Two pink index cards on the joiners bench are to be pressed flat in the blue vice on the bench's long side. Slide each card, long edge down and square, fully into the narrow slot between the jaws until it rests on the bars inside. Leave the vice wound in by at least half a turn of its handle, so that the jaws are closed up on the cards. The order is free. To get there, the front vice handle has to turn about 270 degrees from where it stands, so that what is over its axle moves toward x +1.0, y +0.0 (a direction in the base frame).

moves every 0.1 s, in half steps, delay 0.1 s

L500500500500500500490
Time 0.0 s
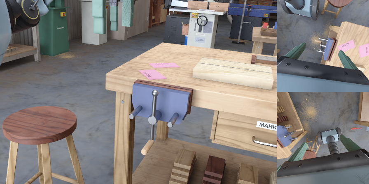C521 R489523392500600500465500406110e436482341 L489537487500600499536501593110e434493537

L503504507502504501500
L509512515505508503500
L520524532513516506500
L530536550518526509500
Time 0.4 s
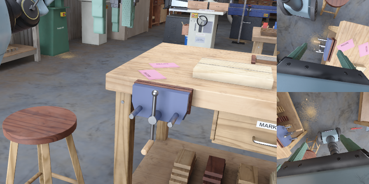C521 R489523392500600500465500406110e436482341 L490538490499600502540499592100e434494537

L539548566522534514500
L547556578525540516500
L553560584529544518500
L551560583529542521500
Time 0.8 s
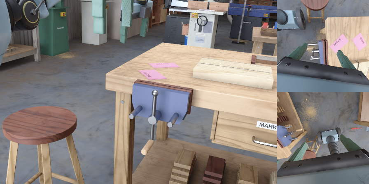C521 R489523392500600500465500406110e436482341 L499550505491597521563490577100e441496535

L550564580527542525500
L552566581526542526500
L549566575523538524500
L545568567520532525500
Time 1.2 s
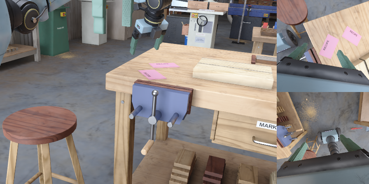C521 R490523392500600500465500406110e436482341 L510564523482588543585492552100e452497530

L537564553516526520500
L528558537511520512500
L515542521506512506500
L506528509
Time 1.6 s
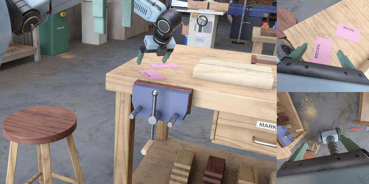C521 R490523392500600500465500406110e436482341 L516577534479580556593500536100e463500523

L503514502502502501500
hold
hold
hold
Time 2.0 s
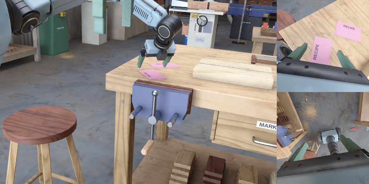C521 R490523392500600500465500406110e436482341 L517579535479580557594500534100e465501522

hold
L500506500498498499494
L499514502
L501522503
L502526501
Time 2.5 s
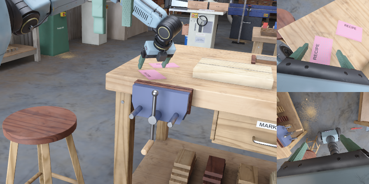C521 R489523392500600500465500406110e436482341 L517581535479580556594500535094e465502522

L500522500
L500514500
L500508500
L500502500
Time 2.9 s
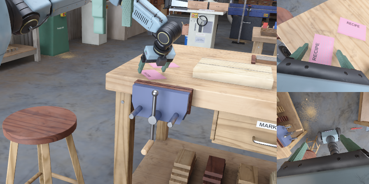C521 R489523392500600500465500406110e436482341 L517585535479580556594500535094e467504522

hold
hold
hold
L500504500
L500508500
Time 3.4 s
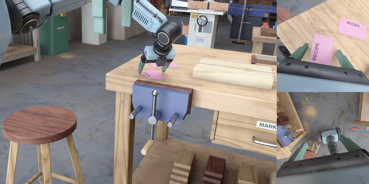C521 R489523392500600500465500406110e436482341 L517585535479580556594500535094e467504522

L500510500
L500510500
L500508500
L500500500
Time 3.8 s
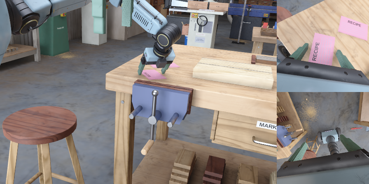C521 R489523392500600500465500406110e436482341 L517587535479580556594500535094e467504521

hold
hold
hold
hold
hold
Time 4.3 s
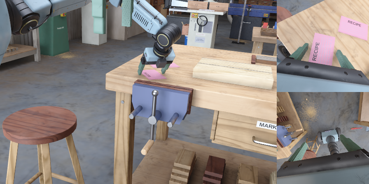C521 R489523392500600500465500406110e436482341 L517587535479580556594500535094e467504521

L500502500
L500504500
hold
hold
L500504500500500500492
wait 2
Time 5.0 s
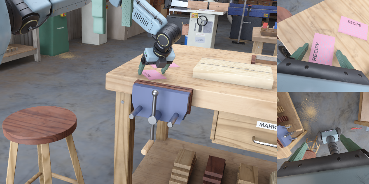C521 R489523392500600500465500406110e436482341 L517587535479580556594500535087e467504521

hold
L500504500500500500487
hold
hold
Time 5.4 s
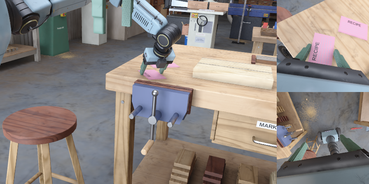C521 R489523392500600500465500406110e436482341 L517587535479580557594500535076e467504521

hold
L499498502
L498488503
L487476508500508500500
L467470517500520500500e446490543
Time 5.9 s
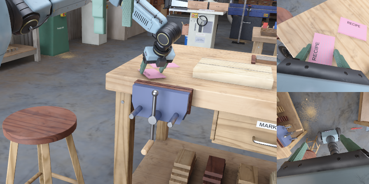C521 R490523392500600500465500406110e436482341 L516585535479580557594500534076e467504522

L449476524500530500500e431472544
L441488528500534500500e429450528
L438494529500536500500e431440515
L433496530502538501500e429434506
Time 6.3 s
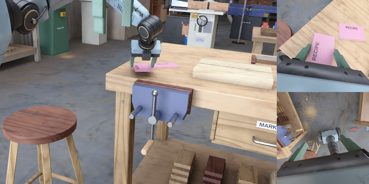C521 R489523392500600500465500406110e436482342 L506582540493580560599500512076e453498529

L419498536502546501500e420424496
L413502539500550500500e416424486
L419510533499544502500
L436516525499532502500
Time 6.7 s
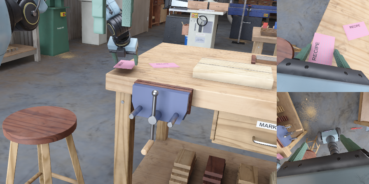C521 R489523392500600500465500406110e436483342 L489582547515580559597499476076e436482529

L462518514499518502500
L485516505500508500500
hold
L499502502
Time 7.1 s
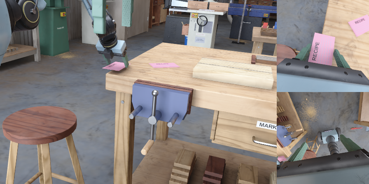C521 R489523392500600500465500406110e436483342 L482585550522580556593499464076e429478529

hold
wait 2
L502504501
L502506501
L500508500
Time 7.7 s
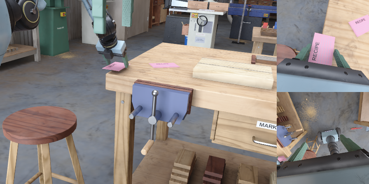C521 R489523392500600500465500406110e436483342 L482585550522580556593499464076e429479529

L500508500
L500506500
L500506500
L500508500
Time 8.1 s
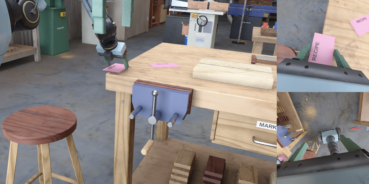C521 R489523392500600500465500406110e436483342 L482587550522580556593500464076e430480530

L500508500
L500500500
hold
hold
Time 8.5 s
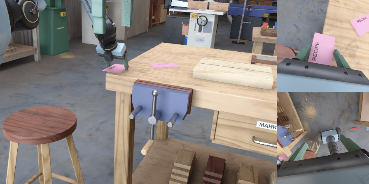C521 R489523392500600500465500406110e436483342 L482587550522580556593499464076e430481530

hold
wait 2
L500500500500500500520
hold
hold
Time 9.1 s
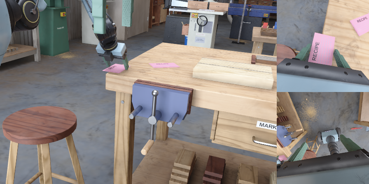C521 R489523392500600500465500406110e436483342 L482587550522580556593499464082e430481530

hold
hold
L500496500
L499492502496502495484
L497490505488506485500
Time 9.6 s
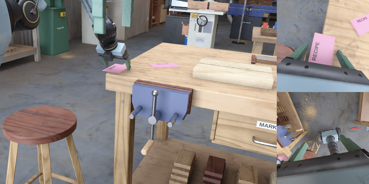C521 R490523392500600500465500406110e436483342 L482587550522580556593500464096e430480530

L495490508479510477500
L492494512473514468500
L490496515468516460500
L489498514465516458500
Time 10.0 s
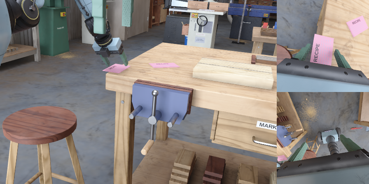C521 R490523392500600500465500406110e436483342 L481585552539582543589479459080e416479531

L489498514465516458460
L490498512465518458500
L489500510463518457500
L491502506463518457500
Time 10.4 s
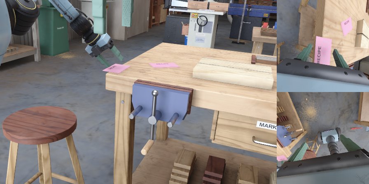C521 R489523392500600500465500406110e436483342 L479585555568572515571443459063e389492535

L492504505465518458500
L492504505465516458500e462594504
L493504503465516458500
L492502505465518458500
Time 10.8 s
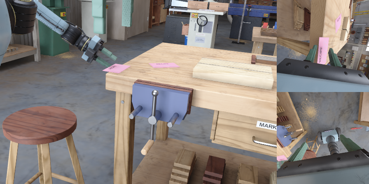C521 R489523392500600500465500406110e436483342 L477586556587548489543415471040e374514536

L493504503467518459486
L498504499470516462500
L505502496473512468500
L508502495481508478500
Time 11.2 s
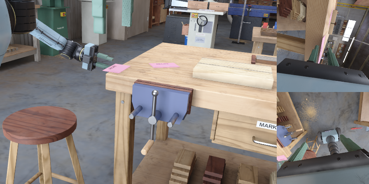C521 R489523392500600500465500406110e436483342 L475587556594514469512401490025e375534538

L510502495490506486500
hold
L501500498498500499500
hold
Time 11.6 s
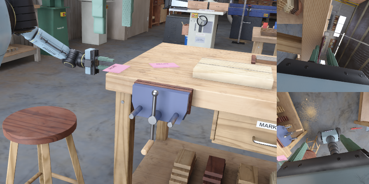C521 R490523392500600500465500406110e436483342 L477588556593500464500400500026e378542538

hold
L502500501500500500474
hold
L500500500
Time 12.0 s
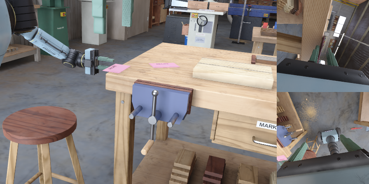C521 R490523392500600500465500406110e436483342 L477588555593500464500400500019e378542538

hold
hold
hold
L500498500
L500490500
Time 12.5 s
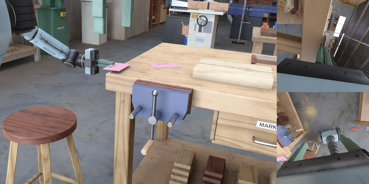C521 R489523392500600500465500406110e436483342 L477588555593500464500400500001e378542538

L500480500500502500500
L500470496503504502500
L508460488509508504500
L517456478519514508500
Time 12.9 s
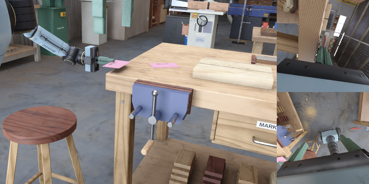C521 R489523392500600500465500406110e436483342 L477584555593501463501400499001e378539538

L529456466528520511500
L539462454537528517500
L544468447540534519500
L546472447545536519500
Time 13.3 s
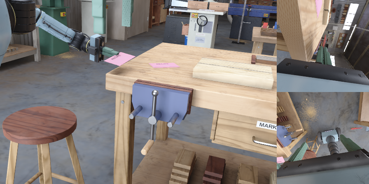C521 R489523392500600500465500406110e436483342 L483574548586518451508403478001e382524541

L548474448545534519500
L546474447545534519500
L546474447545536519500
L548478448546536520500
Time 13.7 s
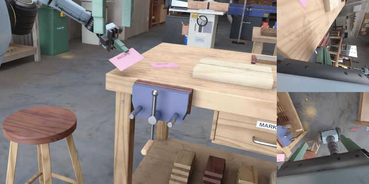C521 R489523392500600499465500406110e436483342 L493568537566547442511417445001e396506542

L552484446546536520500
L557492442545536519500
L560496441545536519500
L562500440545534519500
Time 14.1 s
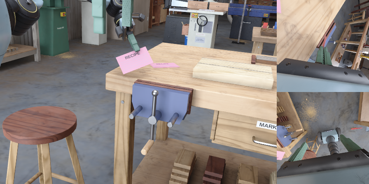C521 R489523392500600499465500406110e436483342 L504565525541575449503443418001e415492539

L564502439545534519500
L561500442543534518500e608484458
L559500445541534517500e603494455
L557502449540532516500e603492440
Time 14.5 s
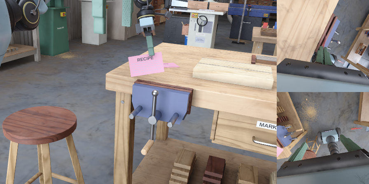C521 R490523392500600500465500406110e436483342 L518565513518594470486472405001e438485530

L554506449538530515500e599488424
L544512457528524511500
L530516469519516508500
L515516484511510505500
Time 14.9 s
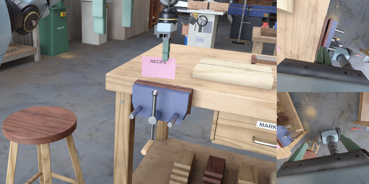C521 R490523391500600500465500406110e436483342 L529566503502600495468496405001e459484516

L507512493
hold
L500502500
hold
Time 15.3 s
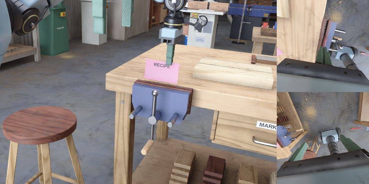C521 R490523392500600500465500406110e436483342 L531568501500600500464500407001e464484511

hold
L503502499
L507506500503498499500
L513510499
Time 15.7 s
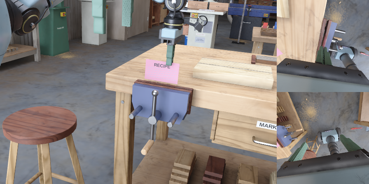C521 R489523392500600500465500406110e436483342 L532569501500600500464500407001e464484511

L516512498503498499500
L510518499
L503524499
L500532500
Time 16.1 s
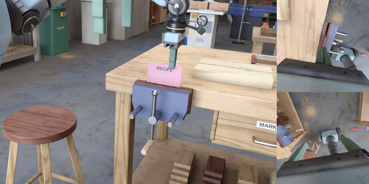C521 R490523392500600500465500406110e436483342 L534572501500600502465502406001e467486509

L500540500
L500548500
L500550500
L500546500
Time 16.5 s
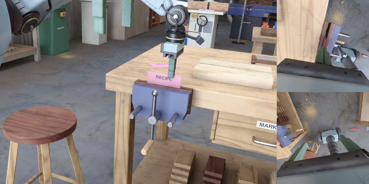C521 R489523392500600500465500406110e436483342 L534581501500600502465502406001e469489509

L500536500
L500524500
L500512500
L500506500
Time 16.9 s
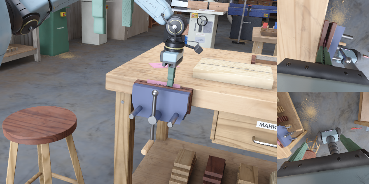C521 R490523392500600500465500406110e436483342 L534588501500600502465502406001e472493509

hold
hold
L500500500
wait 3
L500500500500500500521
hold
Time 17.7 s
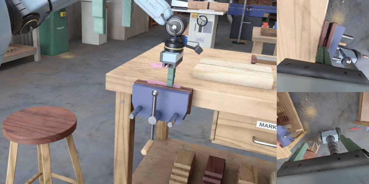C521 R489523392500600500465500406110e436483342 L534588501501600502465502406001e472493509

hold
hold
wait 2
L500492500
L499482502
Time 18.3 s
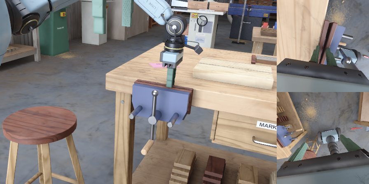C521 R489523392500600500465500406110e436483342 L534588501501600502465502406022e472493509

L500470512499496497500
L501462527500492496540
L502460552501488491540
L502464575502482489540
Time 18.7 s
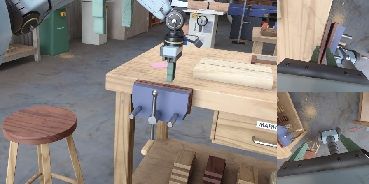C521 R489523392500600500465500406110e436483342 L534582504502600502468502405027e469490511

L503474595501476487540
L504482608501472484540
L504486615500472481530
L503488616500472481500
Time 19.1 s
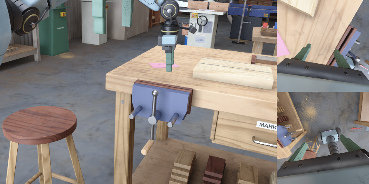C521 R489523392500600500465500406110e436483342 L535576523512599503485505401085e461490519

L503488614499472483500
L503490614499472483500
L503494614498472482500
L503500609498474482500
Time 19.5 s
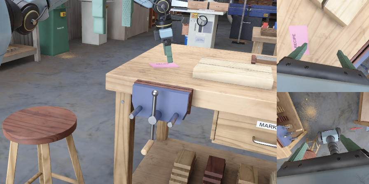C521 R490523392500600500465500406110e436483342 L535574548524597506507505400100e453495528

L503510595498478484500
L503520576499482487500
L502530552499488490500
L502532530500494496500
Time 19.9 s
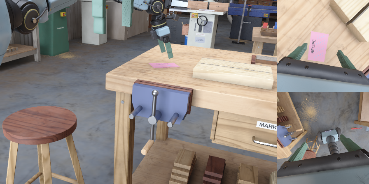C521 R489523392500600500465500406110e436483342 L535576569534594509524500403100e451504533

L501526513501496498500
L501520503
hold
hold
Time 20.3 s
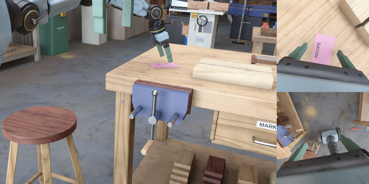C521 R490523392500600500465500406110e436483342 L535582573536593510528500404100e452509535

L500500500
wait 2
L501502498500500500494
L501508498
L501512498
L503512499
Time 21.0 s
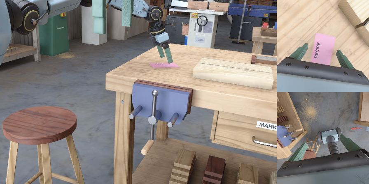C521 R489523392500600500465500406110e436483342 L535583573536593510527500404094e452510535

L504510498
L504510498
L501510498
L500512500
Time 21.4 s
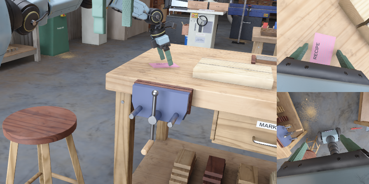C521 R489523392500600500465500406110e436483342 L536585572536593510527500404094e453511535

L500510500
L500510500
L500510500
L500510500
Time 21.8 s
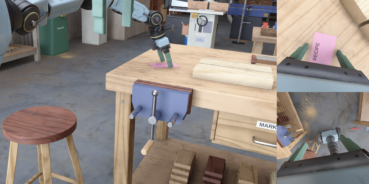C521 R489523392500600500465500406110e436483342 L536588572536593510527500404094e453512535

L500500500
hold
hold
hold
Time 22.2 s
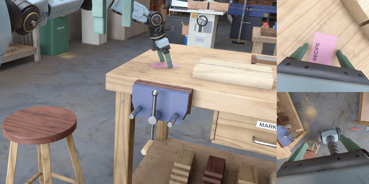C521 R490523392500600500465500406110e436483342 L536588572536593511528500404094e453513535

hold
hold
L500502500
L500504500
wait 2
L500504500498502499492
L500504500498502499479
L501506498497500501500
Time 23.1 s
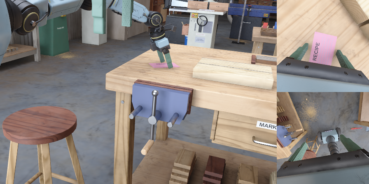C521 R489523392500600500465500406110e436483342 L536588572536593511527500404089e453513535

hold
hold
L501504498
L499496497
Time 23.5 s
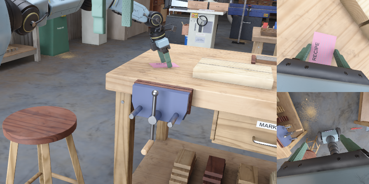C521 R489523392500600500465500406110e436483342 L536588572536593510527500404076e453513535

L497484498498498499500
L479474499500488500500
L458472499502474501500
L435480498500458500500
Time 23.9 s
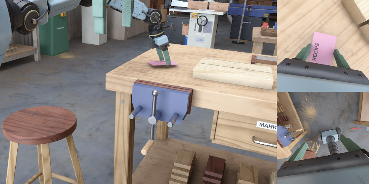C521 R490523392500600500465500406110e436483342 L533585572535593512533500406076e451509535

L413492498500448500500
L400500497500440500500
L396502495501438503500
L399502494501438503500
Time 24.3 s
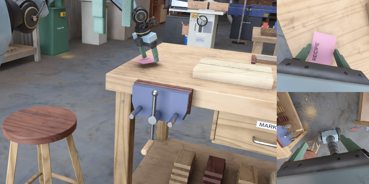C521 R489523392500600500465500406110e436483342 L514583571529592525567499426076e446489529

L404504493499442502500
L418510494499450502500
L438516496499462502500
L466518497500478500500
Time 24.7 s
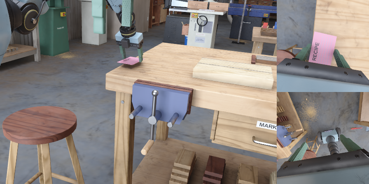C521 R489523392500600500465500406110e436483342 L495584570516593534591500458076e450477517

L486516500
L496510500499498502500
hold
hold
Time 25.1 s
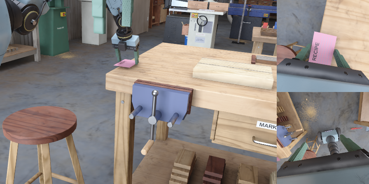C521 R489523392500600500465500406110e436483342 L492586570513593535594500465076e452477515

hold
hold
L500504500
L501508498
L500508500
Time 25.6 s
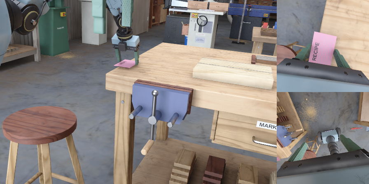C521 R489523392500600500465500406110e436483342 L492587569513593535594500465076e453477515

L500506500
L500506500
L500500500
hold
hold
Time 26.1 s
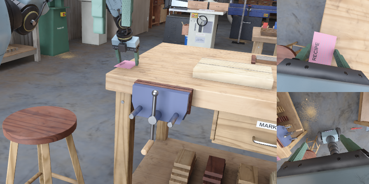C521 R489523392500600500465500406110e436483342 L492588569513593535594500465076e453478516

hold
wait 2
L499498502
L496498502
L493500503
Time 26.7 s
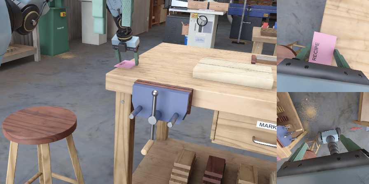C521 R490523392500600500465500406110e436483342 L492587570513593535593500465076e453478516

L494502501
L497502501
hold
hold
L500500500500500500520
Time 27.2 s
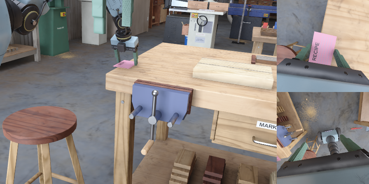C521 R489523392500600500465500406110e436483342 L491588570513593535593500464076e453478516

hold
hold
hold
hold
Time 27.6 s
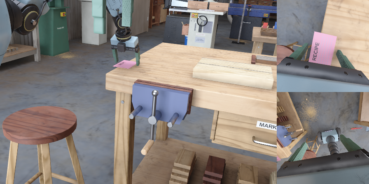C521 R489523392500600500465500406110e436483342 L491588570513593535593500464096e453478516

L499496502499500497500
L499490502497502493484
L495488504489504483500
L492490509482506472500
L489494510480506468500
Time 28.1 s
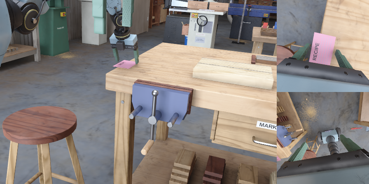C521 R490523391500600500465500406110e436483342 L491586570520593531593493463080e446477520

L490498508478506467500e379536565
L491498506478508467500e382548557
L490498508480508465500e385560549
L492496509480508465500e390572541
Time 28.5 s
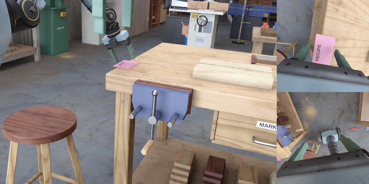C521 R490523391500600500465500406110e436483342 L488586572543589515586465462080e420484534

L492498509480508465460e401580531
L493498507478508464500e408590524
L491500506474508459500e420600517
L491502506472510455500e436606511
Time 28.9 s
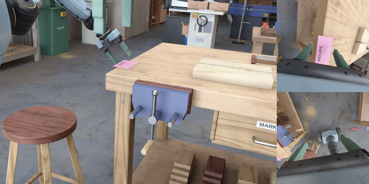C521 R490523392500600500465500406110e436483342 L487585573565576499571438465065e398501541

L493504507470510450500e451616506
Re500498500 L493504507470512447500e468624501
L493504507470512447500
L494504506470510450486
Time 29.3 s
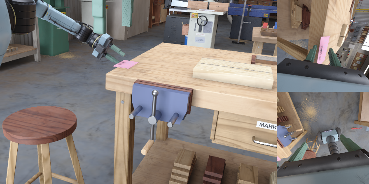C521 R489523392500600500465500406110e436483342 L485586575587545479540411478040e387526543

L499506502473510454500
L507504497477510461500
L510504495483506475500
L509502497490504486500
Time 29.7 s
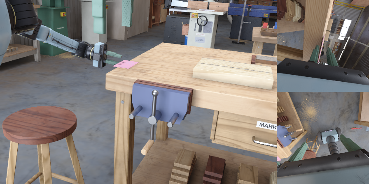C521 R489523392500600500465500406110e436483342 L485587575594508466506400495026e391549541

L505500496
hold
hold
L499500502500500500474
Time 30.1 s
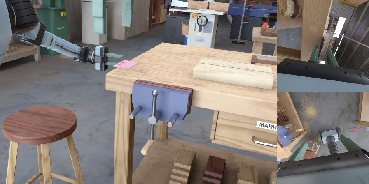C521 R490523392500600500465500406110e436483342 L486587575593500464500400500026e394553541

hold
L500500500
hold
hold
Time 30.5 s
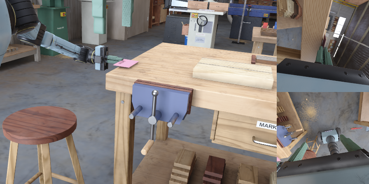C521 R490523392500600500465500406110e436483342 L486587575593500464500400500002e394553541

L500492500
L500484500
L500472496502502501500
L505462489508506503500
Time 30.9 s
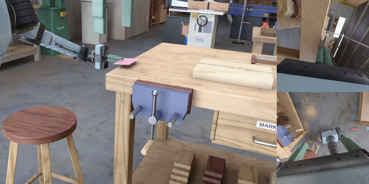C521 R489523392500600500465500406110e436483342 L486586575593500464500400500001e393552541

L514456475516512505500
L523456460524518511500
L530462446533526515500
L538468434540532519500
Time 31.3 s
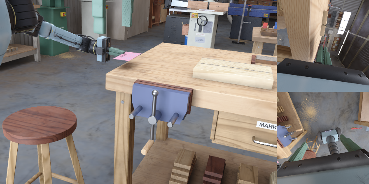C521 R489523392500600500465500406110e436483342 L489577570590509457505401488001e391542543

L543474430544534521500
L543476430545536519500
L542474432545536519500
L541474433545536519500
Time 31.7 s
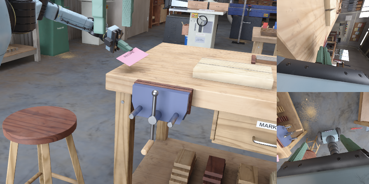C521 R489523392500600500465500406110e436483342 L497571555574538444511411455001e398525546

L543480430546536520500
L545484427546534520500
L547490423545534519500e568462494
L551496421545536519500e579476492
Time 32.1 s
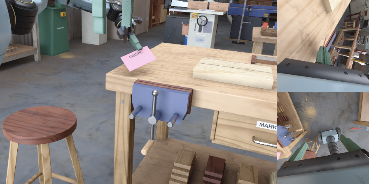C521 R490523392500600500465500406110e436483342 L507566540550567445507434425001e410511545

L555500419545536519500e592494490
L556500417545536519500e600518489
L553500425543532518500e604550486
L550500434540530516500
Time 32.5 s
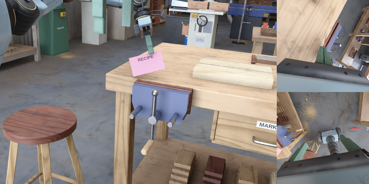C521 R489523392500600500465500406110e436482342 L518566522525589462492462408001e429510543

L547500442538528515500
L548504445536526514500e623624439
L548506445535524513500e614588424
L538506453527520510500
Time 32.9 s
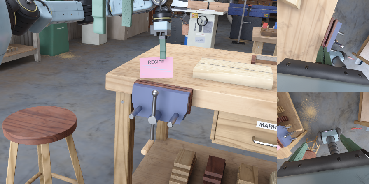C521 R489523392500600499465500406110e436483342 L528567508507599485475487404001e454533535

L523508468519514508500
L510512488e521500483
L504510498503504499500e503494499
L500504500e498496503
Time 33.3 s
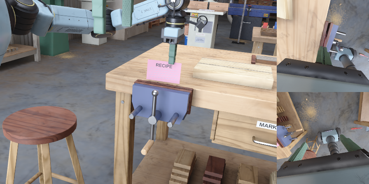C521 R490523392500600500465500406110e436483342 L534569500500600500465499406001e467538525

hold
hold
L500500500502500501500
L499502497503500499500
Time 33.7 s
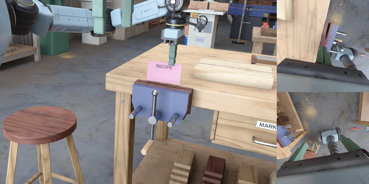C521 R490523392500600500465500406110e436483342 L534569500500600500464500407001e467538525

L502502494504500498500
L501502491506500499500e504494498
L501504491506502499500e503490499
L501506491506502499500
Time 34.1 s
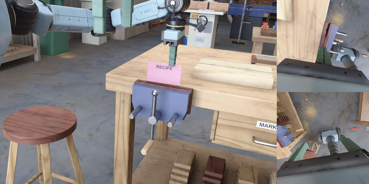C521 R489523392500600500465500406110e436483342 L534570499501600504464504407001e467538525

L500514496
L499524497
L500534500
L500542500
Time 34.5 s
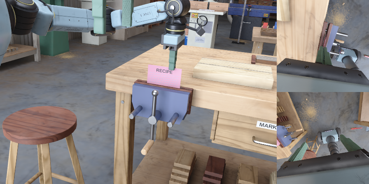C521 R490523392500600500465500406110e436483342 L534574498501600506463506407001e467538525

L500548500
L500550500
L500544500
L500534500
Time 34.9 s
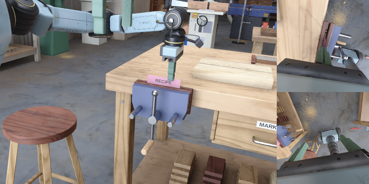C521 R489523392500600500465500406110e436483342 L534584498501600505463506407001e466540526

L500522500
L502512501
L500506500
hold
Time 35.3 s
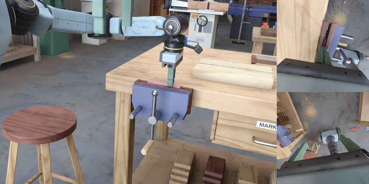C521 R489523392500600500465500406110e436483342 L534588498501600505463506407001e465541526

L500500500
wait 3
L500500500501500498521
hold
L500500500500500500500
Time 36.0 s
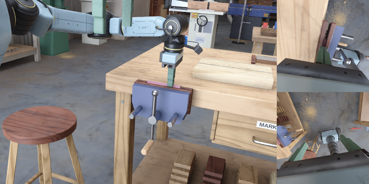C521 R490523392500600500465500406110e436483342 L534588498502600506463506407003e465541526

L500500500
hold
hold
L499490497
L497482491502504501530
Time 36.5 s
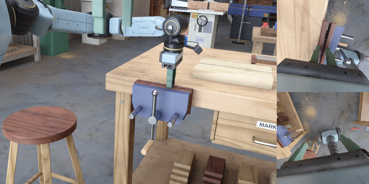C521 R489523392500600500465500406110e436483342 L534589498502600506463506407022e465541526

L493472474507512504500
L489466455512518508500
L482464431517530511500e538494463
L477464414520538513500e548484452
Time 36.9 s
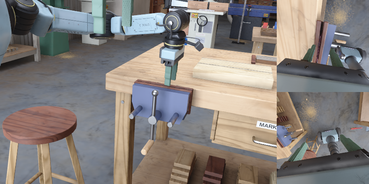C521 R489523392500600500465500406110e436483342 L533583492500599510456509411052e468541523

L475466403523544515500e554470442
L474472400525546516500e553460437
L473482406525546514500e550450434
L472496415522544510500e541456436
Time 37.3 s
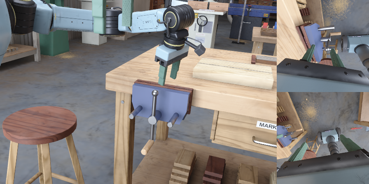C521 R490523392500600500465500406110e436482342 L528575472496596529429517432052e479535511

L471522431519542503500e528468454
L472550448516540498500e518480469
L472576470512536496500e509492482
L474588485509534497500e503500495
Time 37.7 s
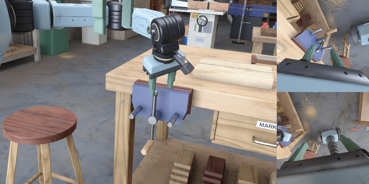C521 R489523391500600500465500406110e436483342 L522579457505590544411524461052e486528500

L476594496508536503500e503520492
L482594502510538511500e503530492
L484588506512538515500
L486586507512538518500
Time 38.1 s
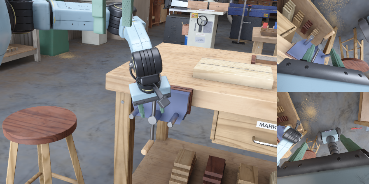C521 R489523392500600500465500406110e436483342 L517599455516586548404524489052e487531498

L486584507511538519500
L487584508512538518500
L488576507512534515500
L490566505510528514500
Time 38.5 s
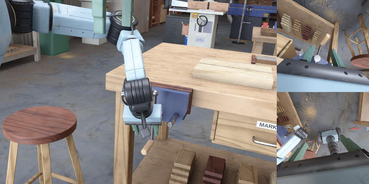C521 R489523392500600500465500406110e436483342 L514618457519584551402510520052e487539494

L493548503507520512500
L496530502505514508500
L497514501
L499504502
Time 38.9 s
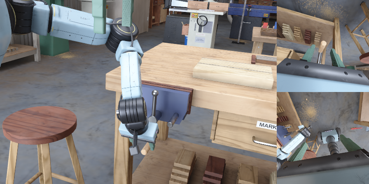C521 R490523392500600500465500406110e436483342 L512629458521582553407500536052e488544491

hold
hold
hold
L502506504500500500494
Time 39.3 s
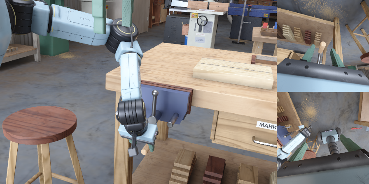C521 R489523392500600500465500406110e436483342 L512630458521582553407500537052e488544491

L505516508500500500488
L508526513
L511534517
L509536520
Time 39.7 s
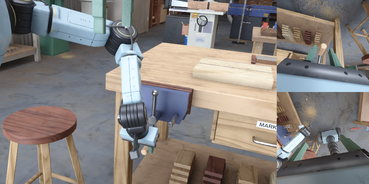C521 R489523392500600500465500406110e436483342 L514634460521582553407500537040e487546491

L507532522
L508524517
L505516510
L501508506
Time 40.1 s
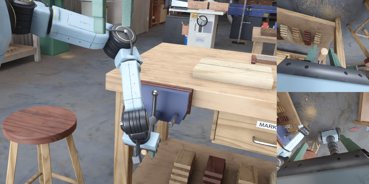C521 R489523392500600500465500406110e436483342 L515640464521582553407500537040e486549491

hold
hold
L500500500500500500476
hold
hold
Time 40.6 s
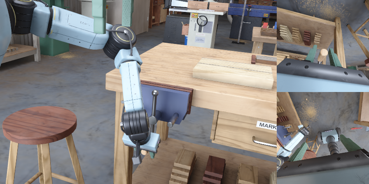C521 R489523392500600500465500406110e436483342 L515641464521582553407500537039e486549492

hold
hold
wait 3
L492498502
L481496507
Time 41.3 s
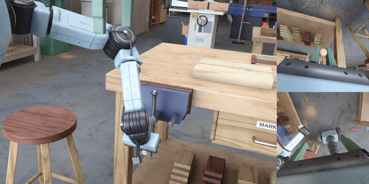C521 R490523392500600500465500406110e436483342 L515641464521582553407500537020e486549492

L462488514
L448480521
L442466524
L443454522
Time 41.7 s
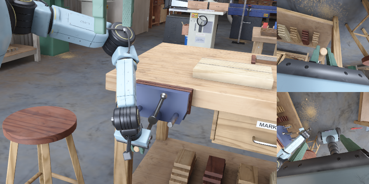C521 R490523392500600500465500406110e436483342 L507638468521582553407499537022e485548496

L452446519
L461438515
L474432511
L484424506501500498504
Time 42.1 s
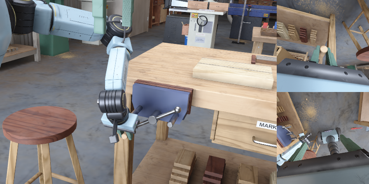C521 R490523392500600500465500406110e436483342 L497627472520582553407499537022e481543506

L500422500
L515424495
L534426488
L550430482
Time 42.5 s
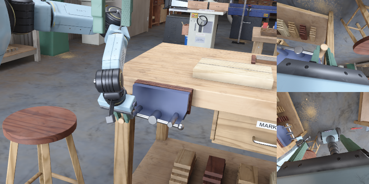C521 R489522392500600500465500406110e436483342 L494611473518582554407497536021e479536512

L570438474
L583452468495502490490
L596472462493504488491
L594492466
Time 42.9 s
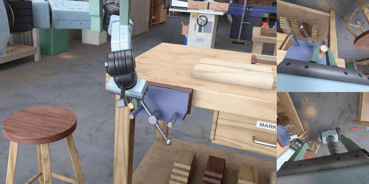C521 R488522392501600499465500406110e436483342 L504597469518581555407496536021e480530510

L586506470
L577514473
L571526475e522504455
L570536474
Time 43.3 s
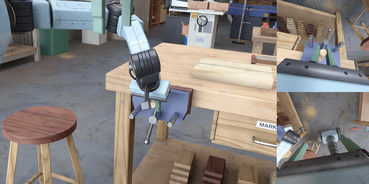C521 R489523392500600500465500406110e436483342 L521597463520582554407499536022e485529502

L561546475
L554554480
L541562484
L533566486
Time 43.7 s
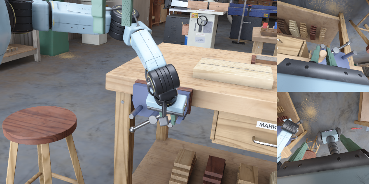C521 R489523392500600500465500406110e436483342 L533606459520582554407499537021e489533492

L523560491
L514550493
L509538497
L505528496
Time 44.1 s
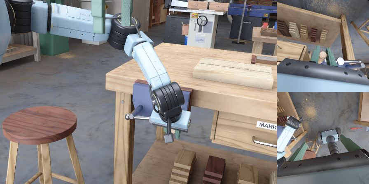C521 R489523392500600500465500406110e436483342 L536617458521581554407500537021e490539486

L504520498
L504514498
hold
hold
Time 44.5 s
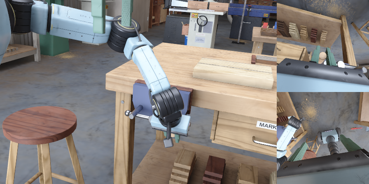C521 R489523392500600500465500406110e436483342 L536620457521581554407500537020e490541485

L502502501500500500500
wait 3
L500500500
hold
hold
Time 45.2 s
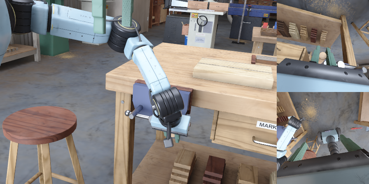C521 R490523392500600500465500406110e436483342 L536620457521581554407500537020e490541485

hold
L500500500500500500528
hold
hold
hold
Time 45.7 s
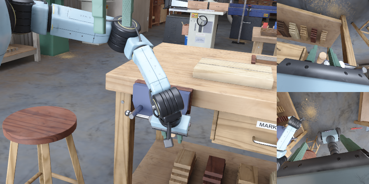C521 R489523392500600500465500406110e436483342 L536620458521581554407500537044e490541485

hold
L499494494
L498486484
L494468472
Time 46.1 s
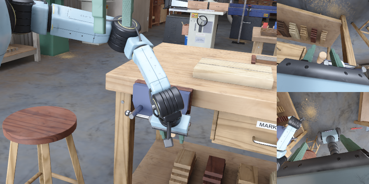C521 R489523392500600500465500406110e436483342 L536619457521581554407500537048e490541485

L488448464499500502500
L482436458
L483432456
L486444462500500500500
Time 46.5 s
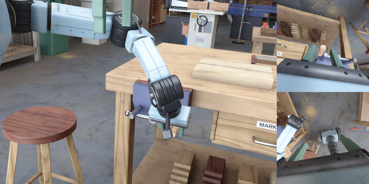C521 R489523392500600500465500406110e436483342 L533608449521582553407500537048e491536483

L490460475
L494478487
hold
hold
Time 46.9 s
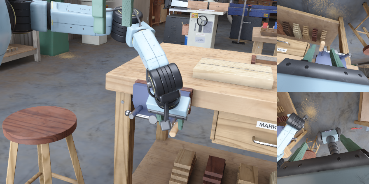C521 R489523392500600500465500406110e436483342 L531600444521582553407500537048e492532481

L500500500
hold
hold
hold
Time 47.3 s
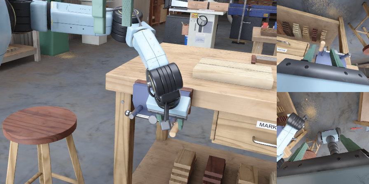C521 R489523392500600500465500406110e436483342 L531600444521582553407500537048e492532481

hold
hold
hold
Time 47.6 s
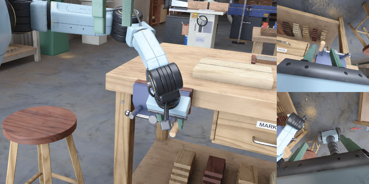C521 R489523392500600500465500406110e436483342 L531600444521582553407500537048e492532481

hold
hold
hold
hold
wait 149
done
